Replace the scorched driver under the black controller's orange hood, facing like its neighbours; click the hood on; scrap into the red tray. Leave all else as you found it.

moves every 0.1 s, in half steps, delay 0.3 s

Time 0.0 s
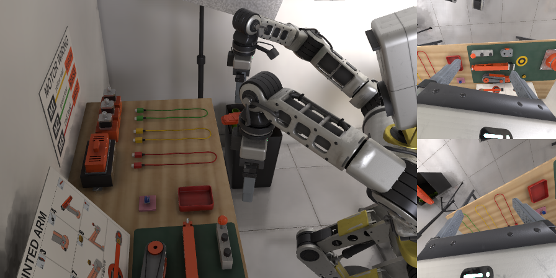C539 R529658512500600500482500402110e583635547 L525648406500600500482500402110e581610363

hold
R500494500 L500494500
R500482500e500482500 L500482500e500482500
R500466500e500464500 L500466500e500464500
R500454500e500456500 L500454500e501456502
R500450500e499456496 L500450500e501458502
R500454500e499456498 L500454500e501458502
R500460500e500458500 L500460500e500460500
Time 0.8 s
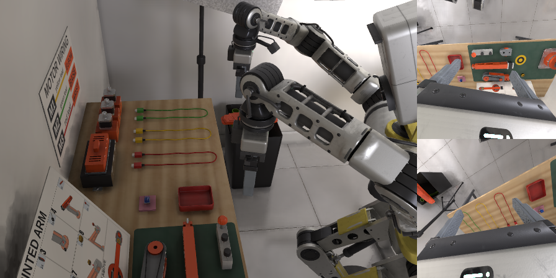C539 R529652512500600500482500402110e583631547 L525642406500600500482500402110e581606363

R500462500e501462502 L500462500e500460500
R500470500e499466504 L500470500e499462496
R500486500e500478506 L500484500e498476494
Le499492498
hold
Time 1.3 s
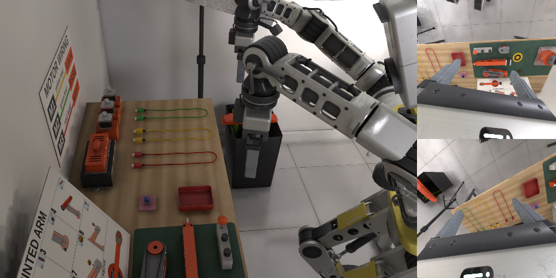C539 R529640512500600500482500402110e582619546 L525630406500600500482500402110e581595363

hold
R500496500
L500500500
B503500495
B509500485
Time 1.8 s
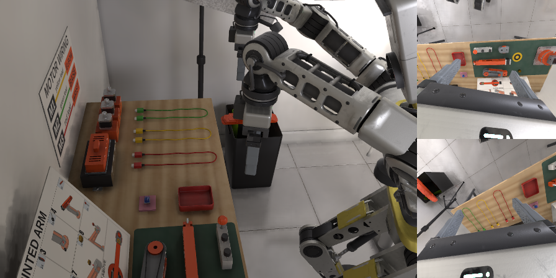C539 R529639512500600500482500402110e583616547 L525629406500600500482500402110e581591363

B517500472
R499502503 L497500503 B525499460
B532498449
B537498441
L499502503 B541498434
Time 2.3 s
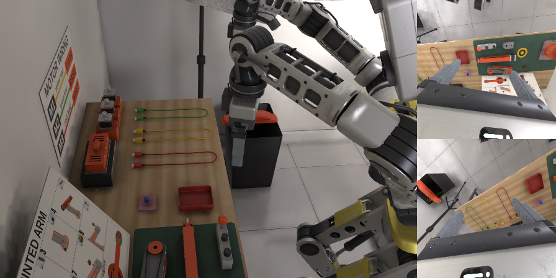C539 R528639519500600500476500403110e583616550 L518629414500600500476500403110e573591366

R501500502 B543497429
L501500502 B545497427
B545497427
B544497428
B541497432
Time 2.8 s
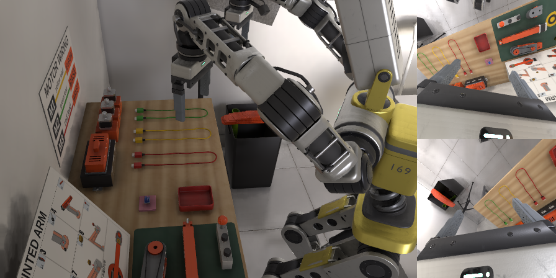C539 R527639551500600500453500412110e589616567 L491629452500600500453500412110e535591390

B537498439
B532498447
B527499456
B520499468
R499500498 B512500480
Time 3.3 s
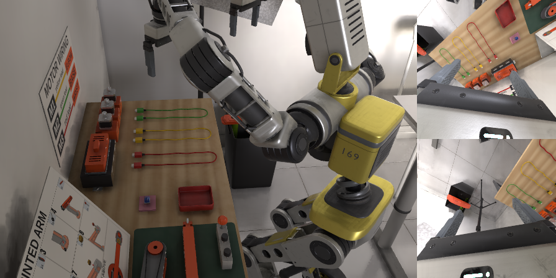C539 R536639584500600500432500427110e599616583 L475629497500600500432500427110e501591427

R499498496 L501498496
R499498496 B502500504
L499500496 B504500516
B507500526
R496502501 L497502499 B510500535
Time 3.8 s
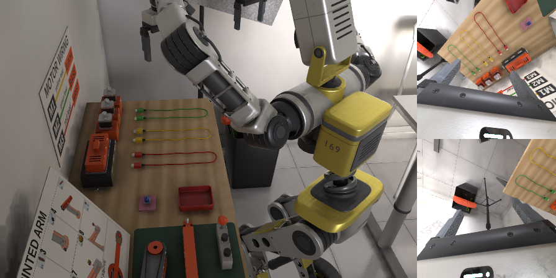C539 R540639594500600500426500433110e605616589 L473629512500600500426500433110e490591445

R497500499 B513501544
B515501553
B517501560
B519501566
B520501571
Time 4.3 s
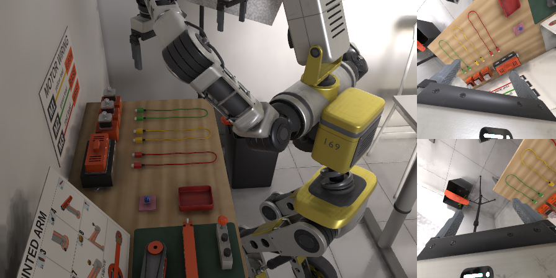C539 R521639590500600500435500424110e589616593 L465629500500600500435500424110e491591436

R497500499 L499500498 B521501574
B522501577
B522502578
B521502577
B521502574
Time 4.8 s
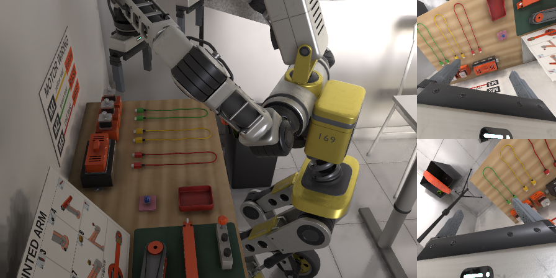C539 R485639575500600500458500409110e550616595 L455629473500600500458500409110e497592419

B520501570
B518501565
B516501560
B515501552
B512500544
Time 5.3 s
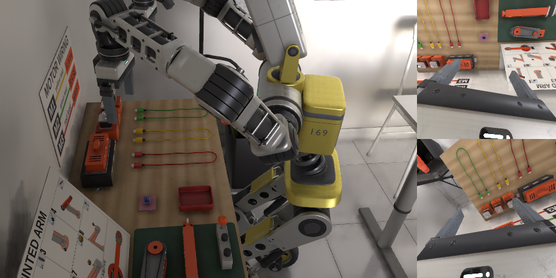C539 R452639548500600500486500401110e508616587 L453629442500600500486500401110e509592402

R501500502 L499500503 B510500535
B507500525
R501500502 B504500514
R501500504 L499500503
hold
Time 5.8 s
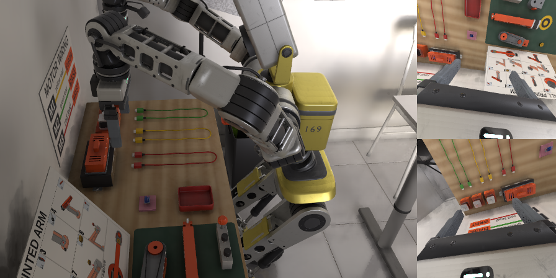C539 R437639528500600500503500400110e483616575 L456629424500600500503500400110e519592394

hold
hold
L508500493
L521500487e514510479
L538500475e528516464
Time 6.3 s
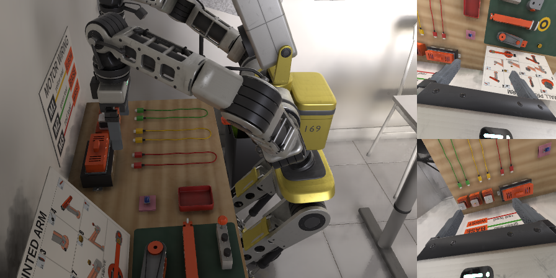C539 R436639527500600500504500400110e481616573 L456629423500600500505500400110e520591393

L552500465
L559500461
L557500461
L542500472
L524500484
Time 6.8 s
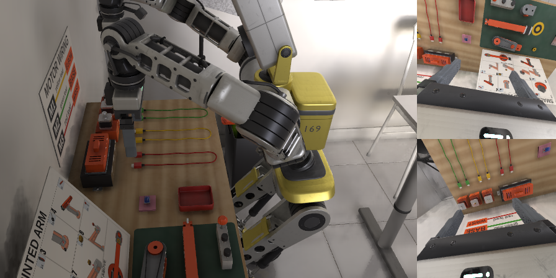C539 R436639527500600500505500400110e480616573 L466629416500600500505500400110e526594386

L510500493
L503500497
hold
hold
L509500495
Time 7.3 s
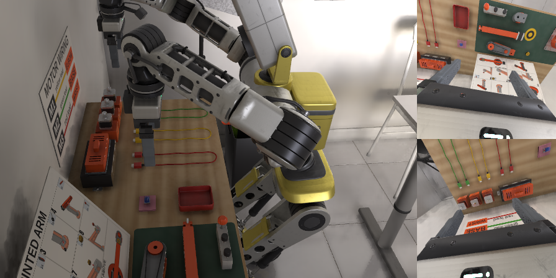C539 R436639527500600500505500400110e480616573 L474629411500600500505500400110e534598379

L521500487
L538500473
L552500465e550518478
L557500461e562514483
L556500464e558514486
L542500472e543512491
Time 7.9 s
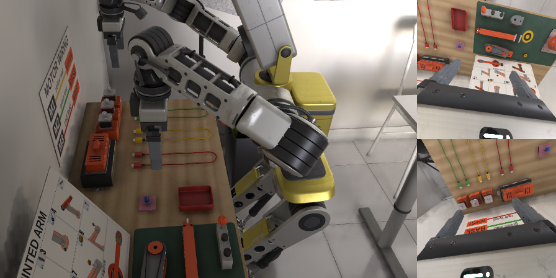C539 R436639527500600500505500400110e480616573 L478629408500600500505500400110e538601376

L526500481e526508496
L512500492
hold
hold
hold
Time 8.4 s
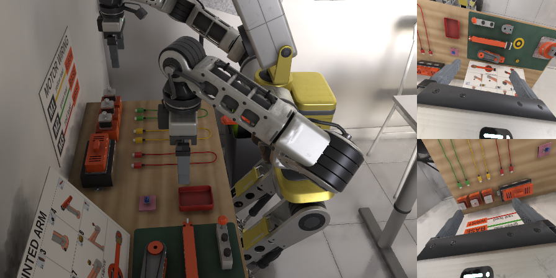C539 R436639527500600500505500400110e480616573 L491629399500600500505500400110e551605373

L499500498
L501502496500498500500
L501508489503494501500
L503512482507490502500e512518490
L505518475509488501500e517524486
L506524473509486503500e515534481
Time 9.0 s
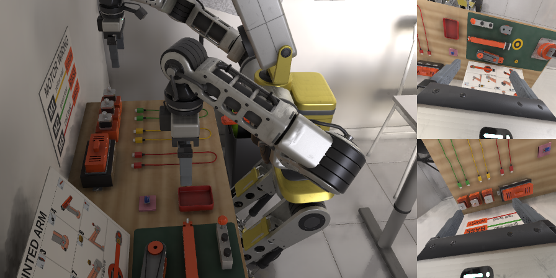C539 R436639527500600500505500400110e480616573 L492629398500600500506500400110e552605373

L503532470511482503500e514544477
L501540470513480502500e512550477
L500546473515482500500e509556476
L495554478516484499500e503562476
L489560487518484498500e495568476
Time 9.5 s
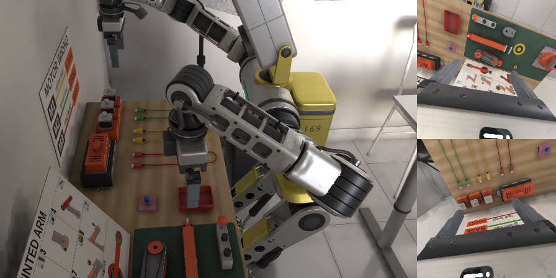C539 R436639527500600500505500400110e480616573 L493636391497599510520510403110e555614368

L482564497518486497500e487572479
L476566510517492495500e476572482
L470566524515496495500e462572485
L464562539513498494500e449568491
L459556550509502495500e437562494
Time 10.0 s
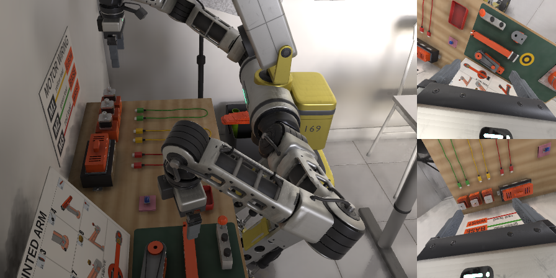C539 R436639527500600500505500400110e480616573 L490653387496596526534526410110e555632361

Re500500500 L456550560505508494500e430550503
L454540569501510496500e421538510
L456532579497512497500e418526513
L462528579493514498500e422512518
L467520575488514502500e422502524
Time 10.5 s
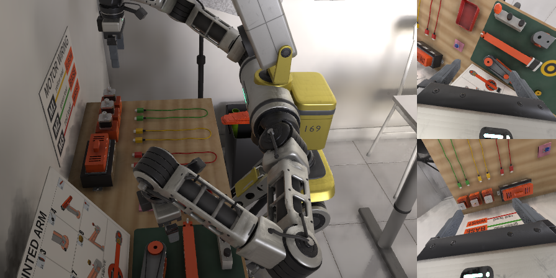C539 R436639526500600500505500400110e480616573 L479668400502594535534532412110e540650360

L470514572486514502500e425490528
L475510567484514503500e430480530
L481506558481512506500e438476530
L485504551481510506500e448472527
L486502542483510505500e458472528
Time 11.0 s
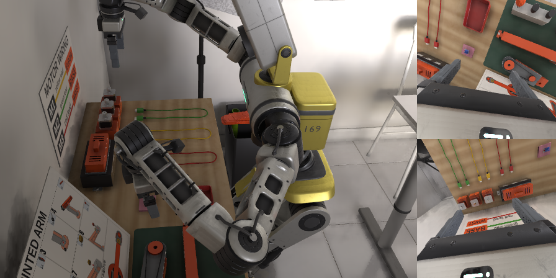C539 R436639527500600500505500400110e481616573 L469674421507597524522522405110e518652366

L490502535483508507500e464470526
L494502527485506507500e470476524
L494500521489504505500e477480520
L496500514493504504500e484484516
L496500508494502502500e492490507
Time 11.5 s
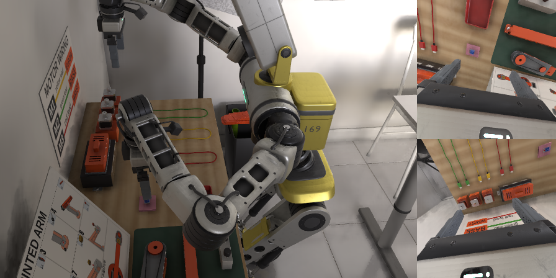C539 R436639527500600500504500400110e480616573 L465675434502600506512505401110e503645374

hold
hold
hold
R497512490500500500497e501498496 L495512510500500500479e497494503
R492526480500500500490e500494492 L486526521501500502460e488490510
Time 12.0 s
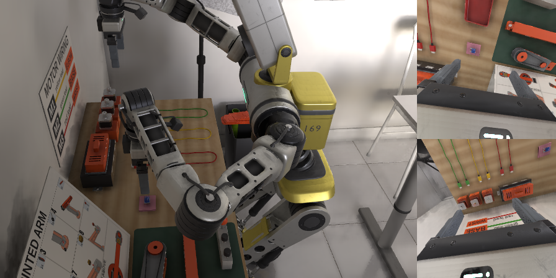C539 R436639527500600500505500400110e480616573 L464675436500600500510500400110e499641377

R484546461500498500500e496490480 L478536530501500502460e479500519
R479564446500498500492e492490469 L475542535500500500462
R475572439500498500500e484506461 L477540532
R475574439500498500492e476522457 L482530524
R474578437498496501500e473530454 L492514513
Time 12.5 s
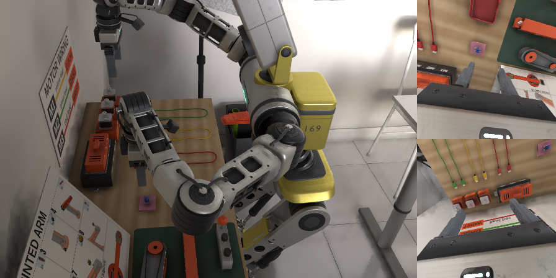C539 R433647520500600500505500400092e480615571 L461682442500600500510500400037e497640379

R474576437498496501492 L497504503
R476576436
R476576436501498502493
R475574439
R476568443500498500497
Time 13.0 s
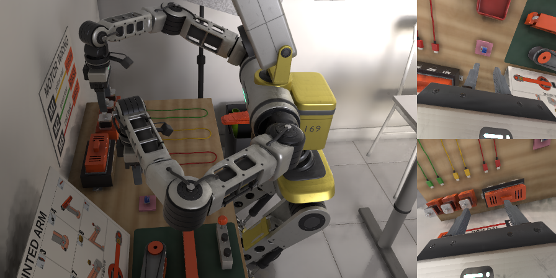C539 R426668503501600500508500400076e474621558 L457687446500600500510500401032e492643384

R482552457
R490532474499498503500
R494514487
R499504496
hold
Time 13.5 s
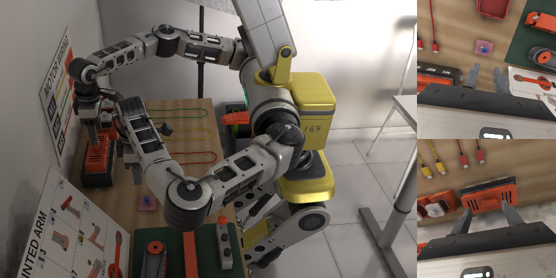C539 R420686488501600500509500400066e469631541 L457687446500600500510500400032e492643384

hold
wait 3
R498508501
R497518499
R497528499
R497532499
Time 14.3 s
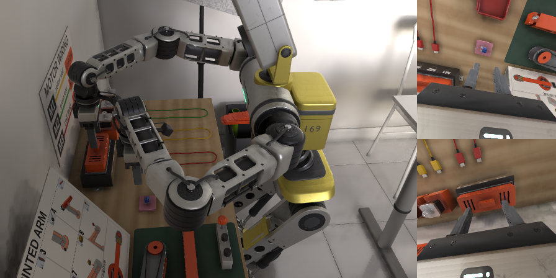C539 R420687487500600500510500401066e469632540 L457687446500600500510500400032e492643384

R500528500
R500520500
R500512500
hold
hold
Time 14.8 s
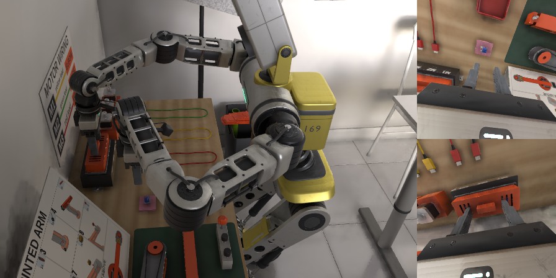C539 R419694487500600500510500401066e469636540 L457687446500600500510500400032e492643384

R500498500502500499460
R500498500502500499460
R500500500500500500460
R502500499500500500490
R502500499500500500490
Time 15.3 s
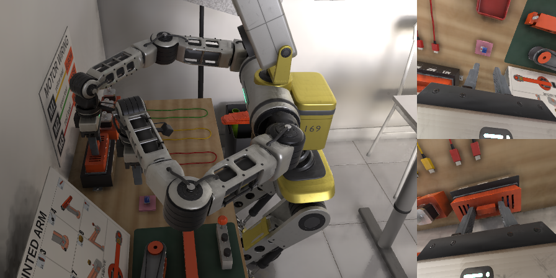C539 R419695487500600501510501401040e469637539 L457687446500600500510500400032e492643384

R502500499500500500490
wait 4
R500494500
R500484500
R502466499
R501450504 L501500502
R501442523 L489502512
R500440548 L475504527
R502456573 L455506550
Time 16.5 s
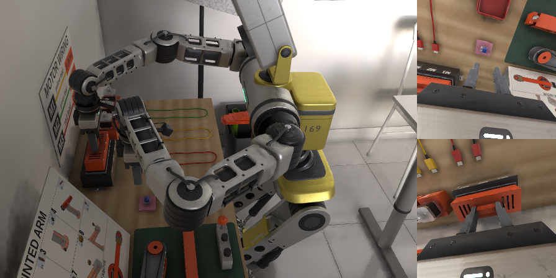C539 R419692487500600501510501400039e469635539 L457687446500600500510500400032e492643384

R505474589 L437508568
R503488597499500498500 L428508577
R504494599e517490581 L426508580
R505498597 L426508580
R505498597 L426508580
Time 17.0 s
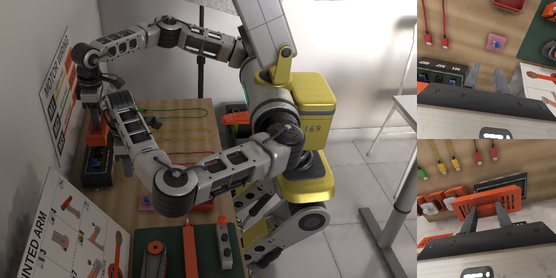C539 R420679502500600501510501400039e471628553 L448688456500600500510500400032e484643395

R505498595 L426510580
R504500587 L431508574
R501500565500500500500 L448506556
R502498539 L466504534
R501498516 L481502514
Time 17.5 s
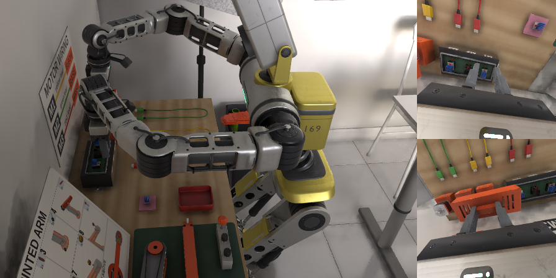C539 R421678529500600500510500401039e477627575 L428691478501600500510500401032e474643424

hold
L498498501
hold
R500500500
hold
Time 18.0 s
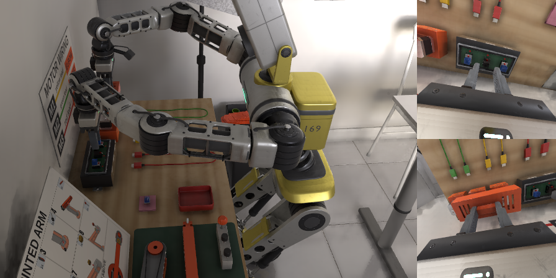C539 R422678539500600500510500401039e480628581 L420692487500600500510500400032e473643439

hold
L498508501
L496518499
L496528499
L496532501
L498526501
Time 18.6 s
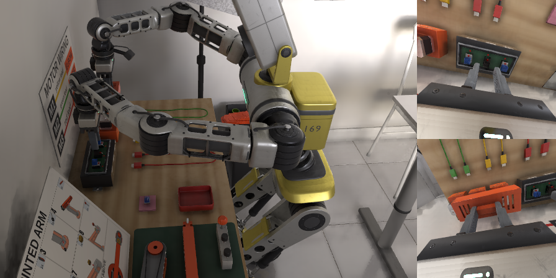C539 R422678539500600500510500401039e480628581 L419693487500600500510500400032e473644439

L500520500e499504496
hold
L500504500
hold
L500500500500500500468
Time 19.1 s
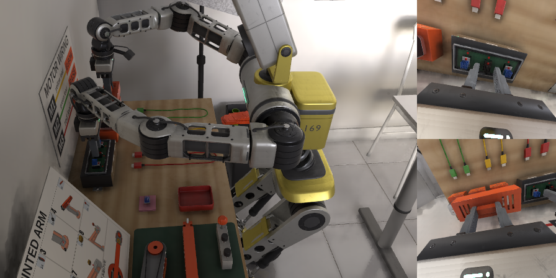C539 R422678539500600500510500401039e480628581 L419699487500600500510500400032e473647440

L500498500
hold
hold
hold
hold
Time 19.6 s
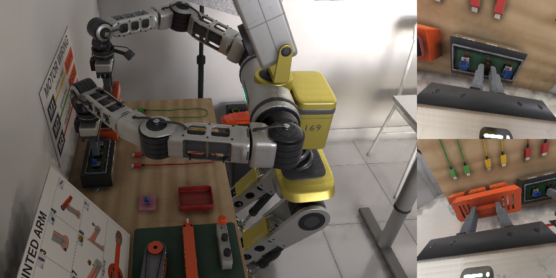C539 R422678539500600500510500400039e480628581 L419700487500600500510500401012e473647440

L499492503
L501482502
L502466499
L510462497500498500500
L531474484500488500500
L554490473500476500500
L571504465502468499500e504502413
L578512463501466497500e512502412
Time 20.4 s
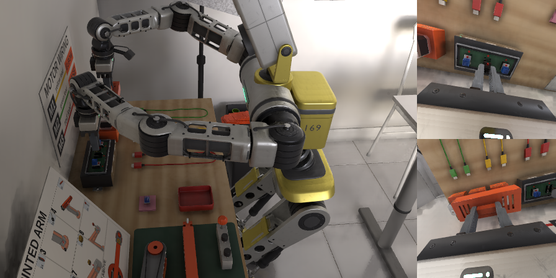C539 R422678539500600500510500400039e480628581 L419694487500600500510500401012e473644438

L582514462499466498500
L582516462499466498500
L582516462501466497500
L582516462501464497500
L580516462499464498500
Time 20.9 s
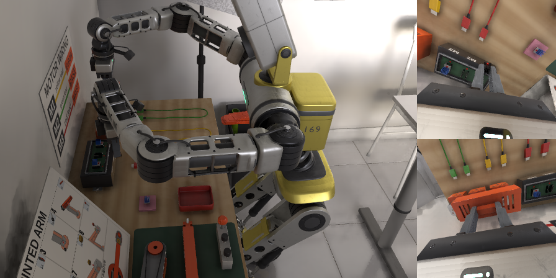C539 R422678539500600500510500401039e480629581 L438694478499600500538501407012e475645415

L580516462499466498500
L582516462499466498500
L582516462499466498500e531502451
L582516462499466496500
L580514462499466498500
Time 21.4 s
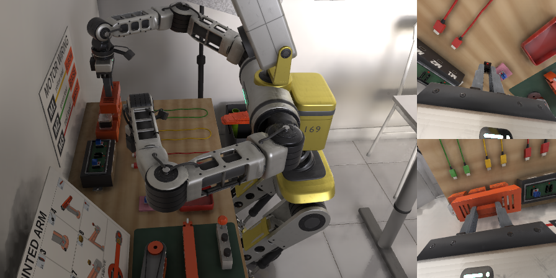C539 R422678539500600500510500401039e480629581 L461698467498600501566501425012e482648398

L578514463499466498500
L575514464499468498500
L559512473499476498500
L537508484499484498500
L518504492500492500500
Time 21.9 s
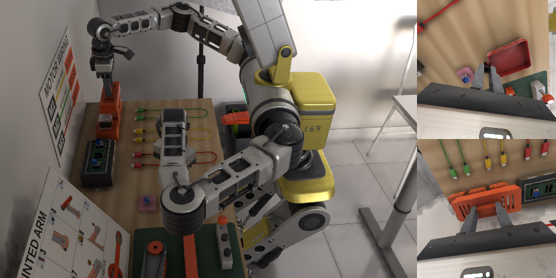C539 R422678539500600500510500400039e480628581 L483702457499600500587501450012e491649385

hold
hold
hold
hold
L500506500
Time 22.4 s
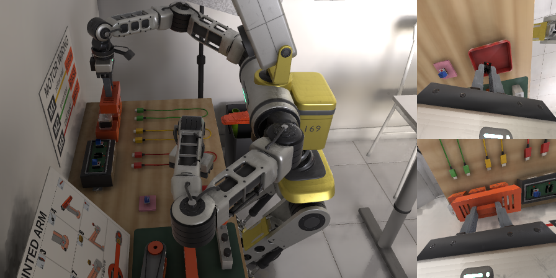C539 R422678539500600500510500400039e480628581 L492704452499600500593501462012e496651380

L500516500
L500528500
L498534501
L500530500
L500520500
L500510500
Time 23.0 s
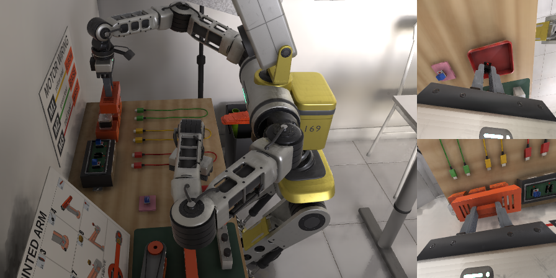C539 R422678539500600500510500401039e480628581 L492708452499600500592501462012e496653380

L500504500500500500514
hold
hold
hold
hold
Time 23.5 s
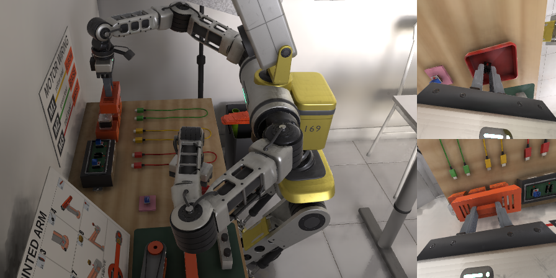C539 R422678539500600500510500401039e480628581 L492712452499600500592501462026e496655380

hold
L500486500
L497472499500498500500
L487464498500494500500
L470464497500488500503
L448478495500478500500e497480503
L432494492500472500504
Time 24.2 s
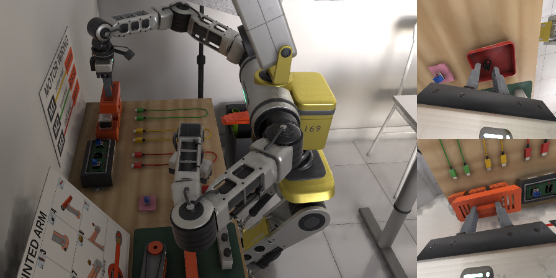C539 R422678539500600500510500401039e480628581 L492708452499600500593501463026e496654380

L428500491500470500500
L428502491500468500500
L428500491500468500500
L431500492500470500503
L446500496501478502500
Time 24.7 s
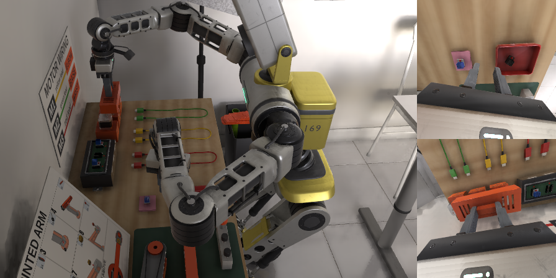C539 R422678539500600500510500400039e480628581 L475705450500600500599500486032e495650381

L465500496501486502500
L482500497
L496500499500498500500
hold
hold
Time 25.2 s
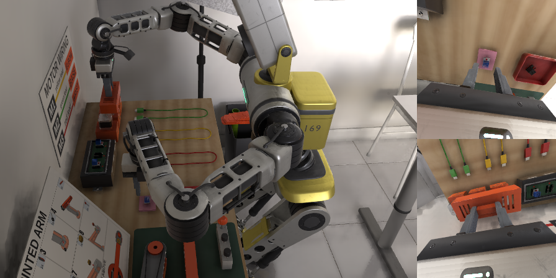C539 R422678539500600500510500400039e480628581 L461705449500600500600500507035e492651384

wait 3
L500514500500496500500
L500528500500492500500
L500532500
L501528502
L503518501e500502500
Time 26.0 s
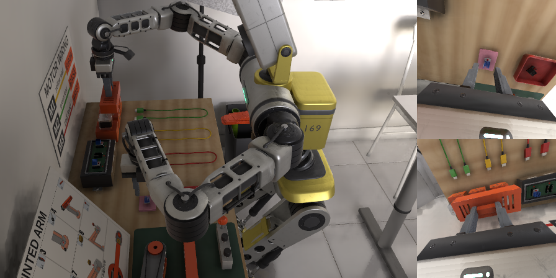C539 R422678539500600500510500400039e480628581 L461706449500600500600500509035e492652384

L500506500
hold
hold
L500500500500500500465
hold
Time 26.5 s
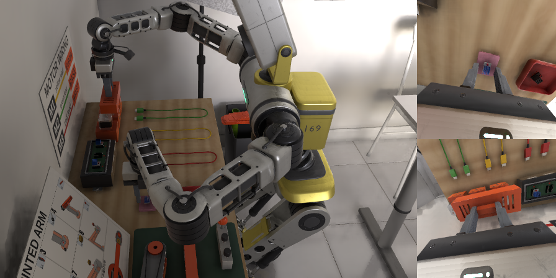C539 R422678539500600500510500400039e480628581 L461712449500600500599500511035e492654384

hold
hold
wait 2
L500486500500508500500
L500474500500520500500
L494466506500528500500
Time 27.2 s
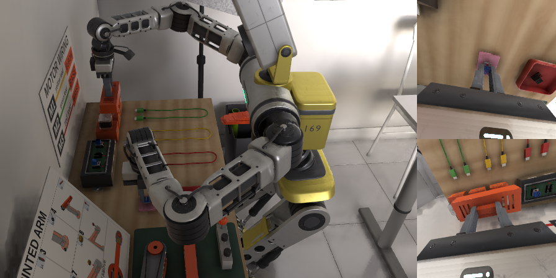C539 R422678539500600500510500401039e480628581 L461712449500600500599500511012e492654384

L487462512500532500500
L477466520500534500500
L469472527500536500500
L464478532500536500500
L463480535501536502500
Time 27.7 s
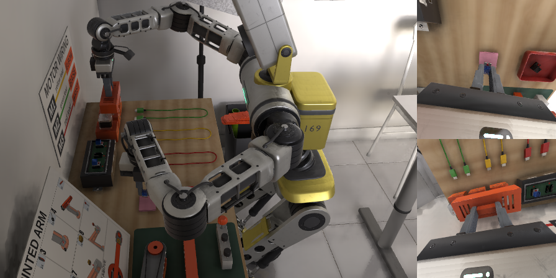C539 R422678539500600500510500401039e480628581 L459705450500600500600500491012e491651385

L463480535501536502500
L462482533500536500500
Re500502500 L462486533500536500500e477486541
L464490532501536502500
L464492532499534503500
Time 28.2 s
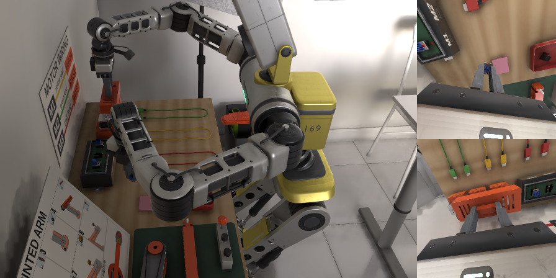C539 R422678539500600500510500400039e480628581 L450698459500600500591500458012e484648395

L463492535498534501500
L463492535500536500500
L462492533501536502500
L462494533501536502500
L463494535500536500500
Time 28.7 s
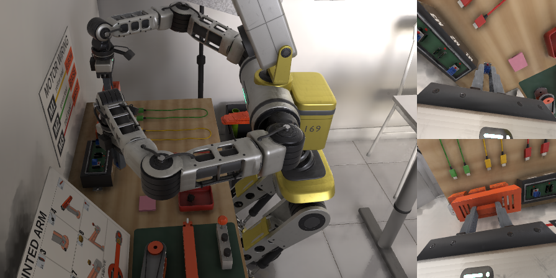C539 R422678539500600500510500401039e480628581 L439695468500600500571500430012e478645408

L463492535500536500500
L464492532501536502500
L462494533501536502500
L462496533501536502500
L467502529501532502500
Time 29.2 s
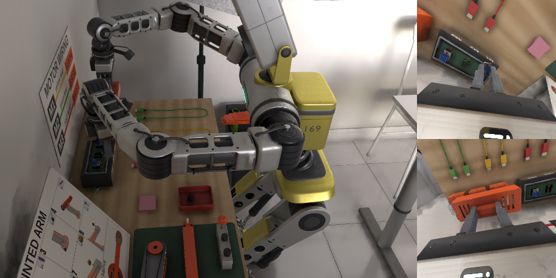C539 R422678539500600500510500400039e480628581 L429693478500600500542500409012e474644422

L474508525501526502500
L484520516500516500500
L494528506
L498520501
hold
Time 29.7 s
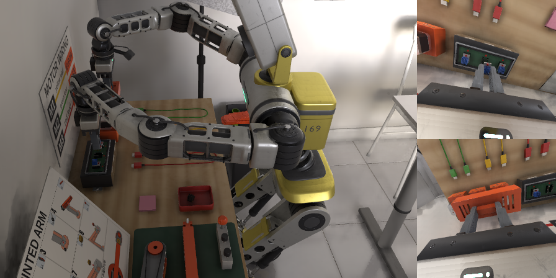C539 R422678539500600500510500400039e480628581 L420693486500600501512501401012e473644437

hold
L499504498
L501508497
L502510499
L500510500
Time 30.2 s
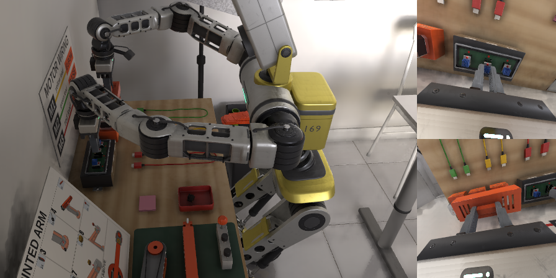C539 R422678539500600500510500401039e480628581 L419697487500600500510500401012e473646439

L500510500
L500510500
L500510500
L500510500
L500510500
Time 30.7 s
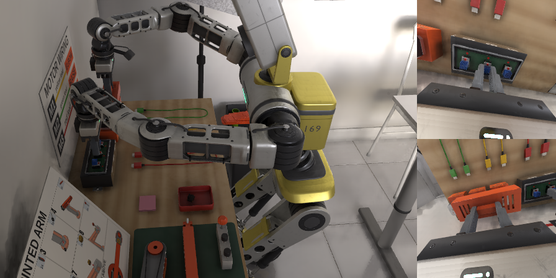C539 R422678539500600500510500400039e480628581 L419700487500600500510500401012e473647439

hold
L500504500
L500498500
L500494500
L500492500
L500492500500500500500
hold
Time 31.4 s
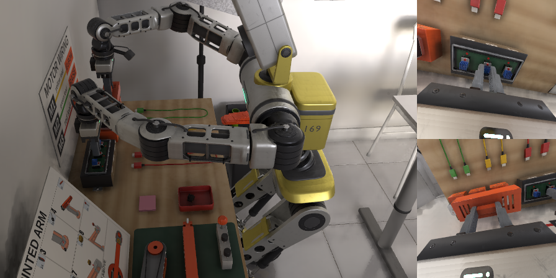C539 R422678539500600500510500401039e480628581 L419700487500600500510500401012e473648439

hold
L500504500e499496498
L500512500e499500498
L500514500e499502498
L500512500e500504500
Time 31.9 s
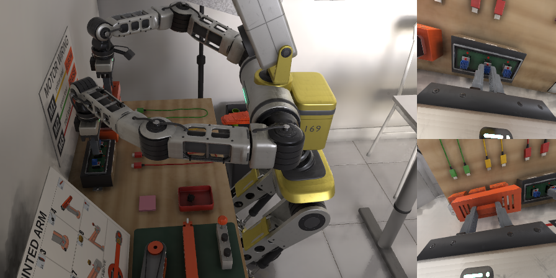C539 R422678539500600500510500401039e480628581 L419699487500600500510500401012e473647439

L500512500
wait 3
L500506500
L500498500
L500494500
L500492500
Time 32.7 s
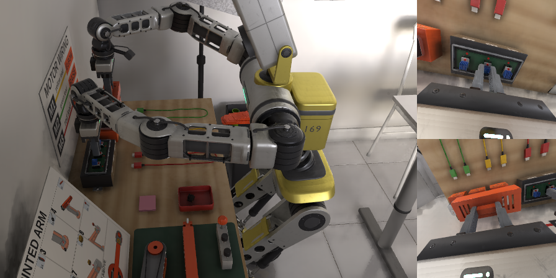C539 R422678539500600500510500400039e480628581 L419700487500600500510500401012e473647439

hold
hold
hold
hold
L500496500
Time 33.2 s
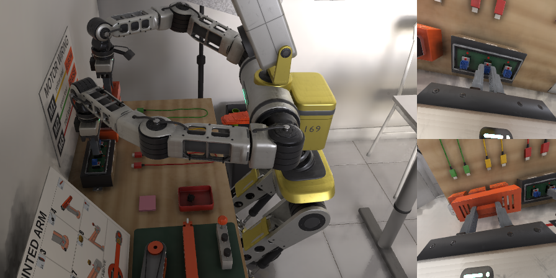C539 R422678539500600500510500401039e480628581 L419699487500600500510500401012e473646439

L500490500
L500488500
L500490500
L500494500
hold
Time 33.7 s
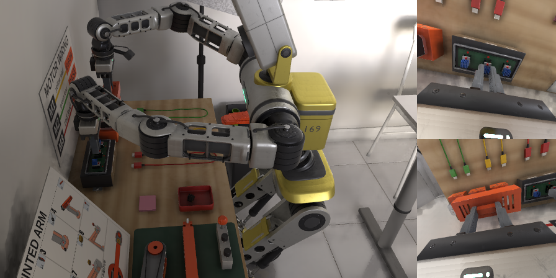C539 R422678539500600500510500401039e480628581 L419698487500600500510500401012e473646439

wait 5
L500504500
L500508500
L500512500
L500512500
L500512500
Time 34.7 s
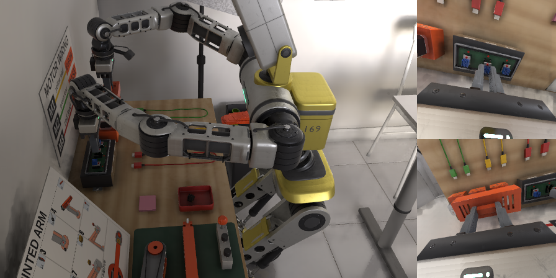C539 R422678539500600500510500400039e480628581 L419697487500600500510500401012e473645439

L500512500
L500510500
L500510500
L500510500
hold
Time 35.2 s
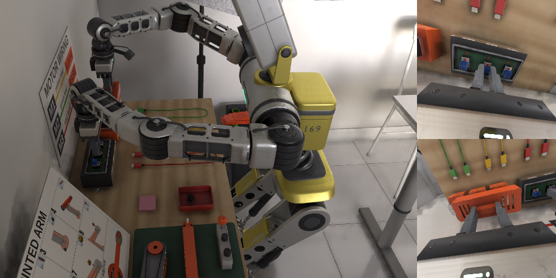C539 R422678539500600500510500400039e480628581 L419700487500600500510500401012e473647439

L500504500
L500498500
L500496500
L500492500
hold
hold
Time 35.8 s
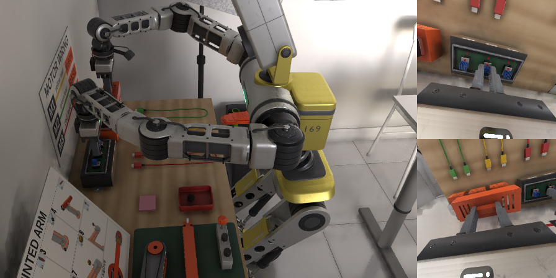C539 R422678539500600500510500400039e480629581 L419700487500600500510500401012e473647439

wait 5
L501502502
hold
hold
L503494501
L503488501
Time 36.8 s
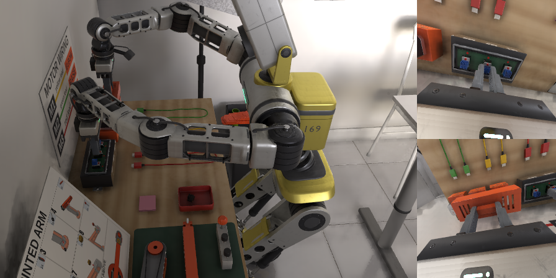C539 R422678539500600500510500401039e480628581 L419699487500600500510500401012e473647439

L500486500
L499488498
hold
L500498500
hold
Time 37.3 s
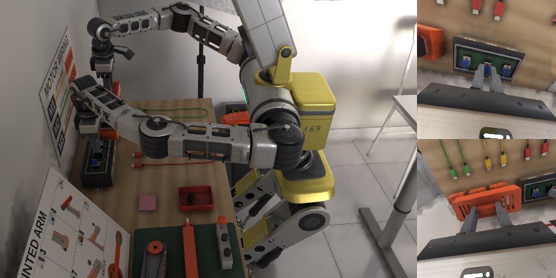C539 R422678539500600500510500400039e480628581 L419697487500600500510500401012e473646439

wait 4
L500504500
L500508500
L497510499
L497510499
L500506500
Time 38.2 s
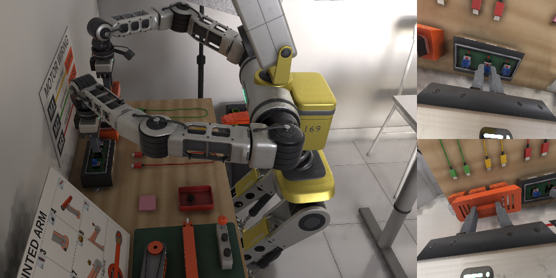C539 R422678539500600500510500401039e480628581 L419697487500600500510500401012e473646439

hold
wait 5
L500502500
L500506500
L500508500
L500508500
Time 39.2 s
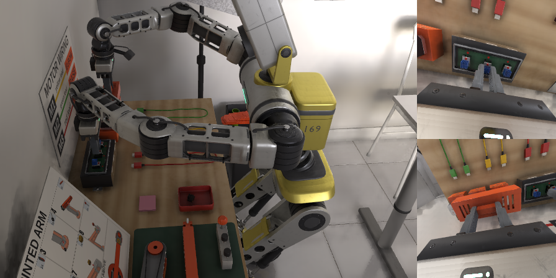C539 R422678539500600500510500400039e480628581 L419699487500600500510500401012e473647439

L500506500
L500508500
L500508500
L500508500
L500510500
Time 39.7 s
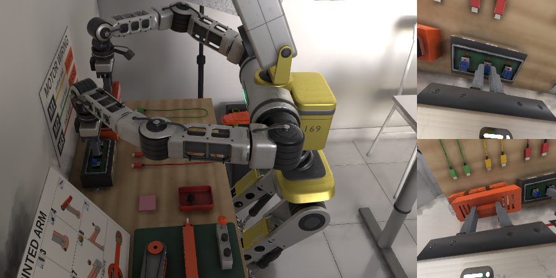C539 R422678539500600500510500401039e480628581 L419700487500600500510500401012e473647439

L500512500
hold
L500516500497502499500
L500518500
L498502501500500500500
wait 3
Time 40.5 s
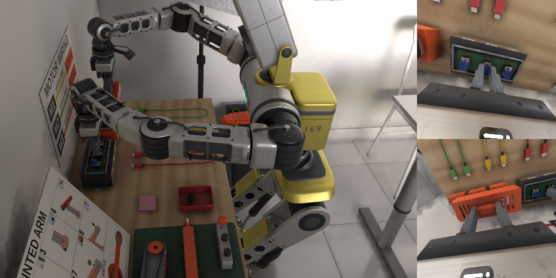C539 R422678539500600500510500401039e480628581 L419700487500600500510500400012e473647440

hold
L498498501
L498496501
hold
hold
hold
L500500500500500500500
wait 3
L500500500500500500516
hold
hold
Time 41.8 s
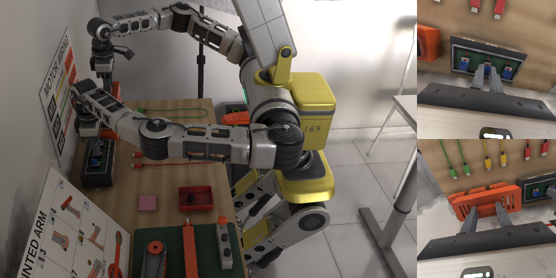C539 R422678539500600500510500401039e480628581 L419700487500600500510500401012e473647440

hold
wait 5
L500498500
hold
hold
hold
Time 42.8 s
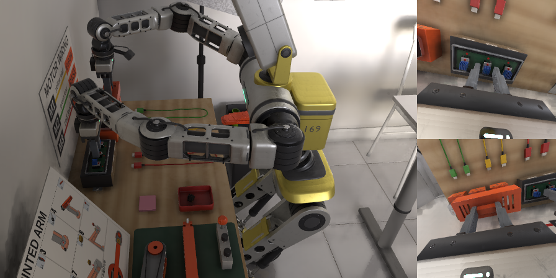C539 R422678539500600500510500400039e480628581 L419700487500600500510500401028e473648440

L497484499
R499500498 L501466496500500500508
R500500485 L521458479
R500500466 L541462456500500500518
R497500438 L556474437
R496500413 L566488429500500500512
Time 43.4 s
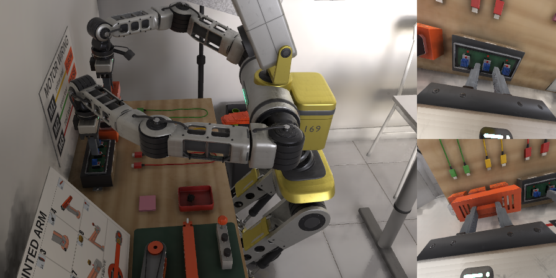C539 R422678539500600500510500401039e480628581 L419696486500600500510500401030e473646439

R496502401 L570496423e526500389
R496502399 L572496423499500498512
R496502399501500502500 L571496425
R496504399 L571496425501500497511
R496512399 L569496426
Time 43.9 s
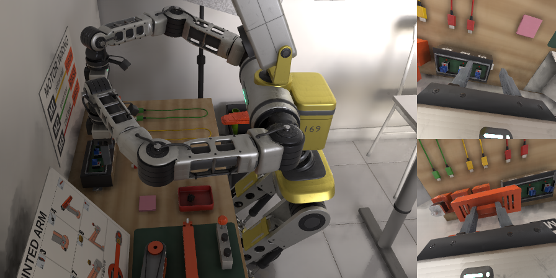C539 R421678521500600500510500400039e474628568 L434690470499600500510500400060e476644412

R495522405 L565496432499500498504
R497540430 L549498449
R497552457 L530500468
R498550482 L514500485
R499538496
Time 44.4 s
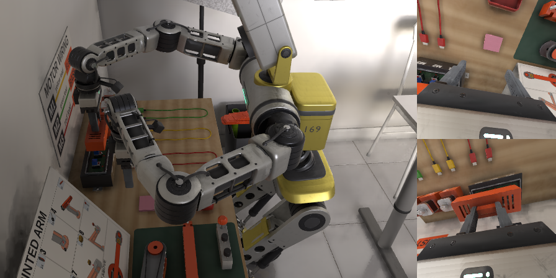C539 R420681493500600501510501400039e470631544 L453688450499600500510500400087e489645388

R501520502
hold
hold
hold
R498504501
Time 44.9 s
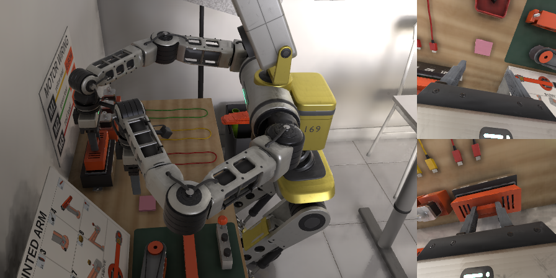C539 R419692487500600501510501400039e469636539 L457688445500600500510500400087e492646384

R498508501
R500510500
R502510499
R500510500
R500510500499500498500
R500510500
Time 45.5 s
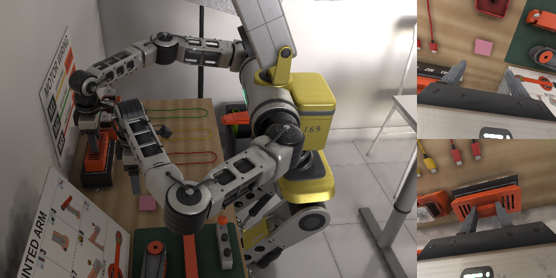C539 R419694487500600501510501400039e469637539 L457688445500600500510500400087e492646384

R500512500
hold
hold
R500506500
R500502500
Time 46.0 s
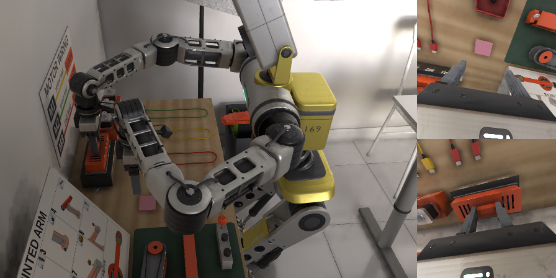C539 R419695487500600501510500400039e468638539 L457688445500600500510500400087e492646384

R500498500
R500496500
hold
hold
hold
R500500500500500500500
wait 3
R500500500500500500522
hold
hold
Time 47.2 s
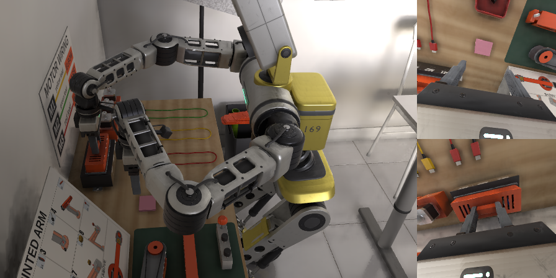C539 R419695487500600501510501400039e468638539 L457688445500600500510500400087e492646384

hold
R500496500
R500482500
R504466501500500500503
R514448504
R529440512500500500511
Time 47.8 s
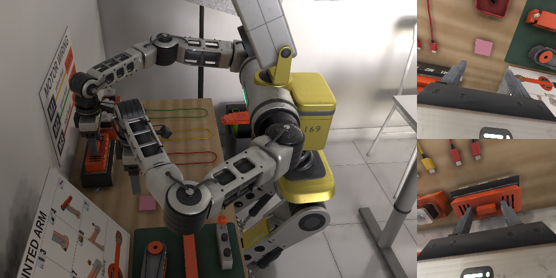C539 R419695487500600501510501400061e468638539 L457688445500600500510500400087e492646384

R551446522
R567458527501500497510
R570464528
R560472523500500500503
R543480516
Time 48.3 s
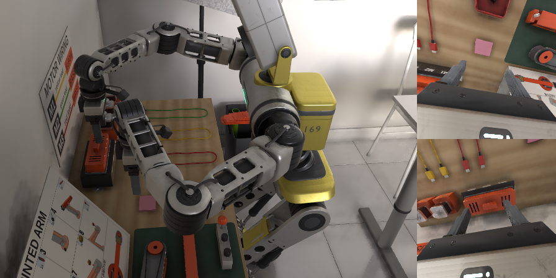C539 R426682490500600500510500401075e470630547 L457688445500600500510500400087e492646384

R524490509
R509496503
hold
hold
hold
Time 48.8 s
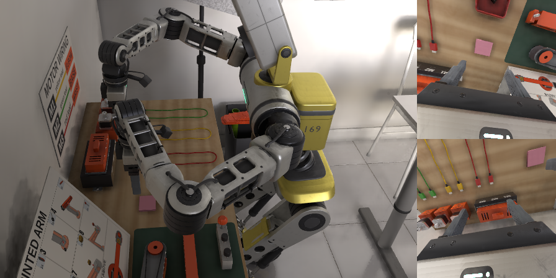C539 R440675495499600501510501401088e472625559 L457688445500600500510500400087e492646384

R500502500
hold
hold
hold
hold
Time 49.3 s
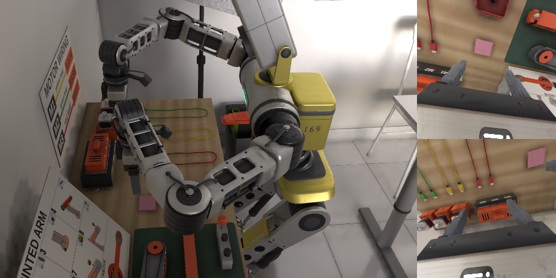C539 R440675495500600501510501401088e472625559 L457688445500600500510500400087e492646384

hold
hold
hold
hold
hold
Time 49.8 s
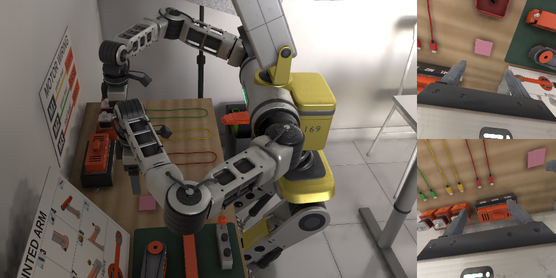C539 R440675495500600501510501401088e472625559 L457688445500600500510500400087e492646384

done
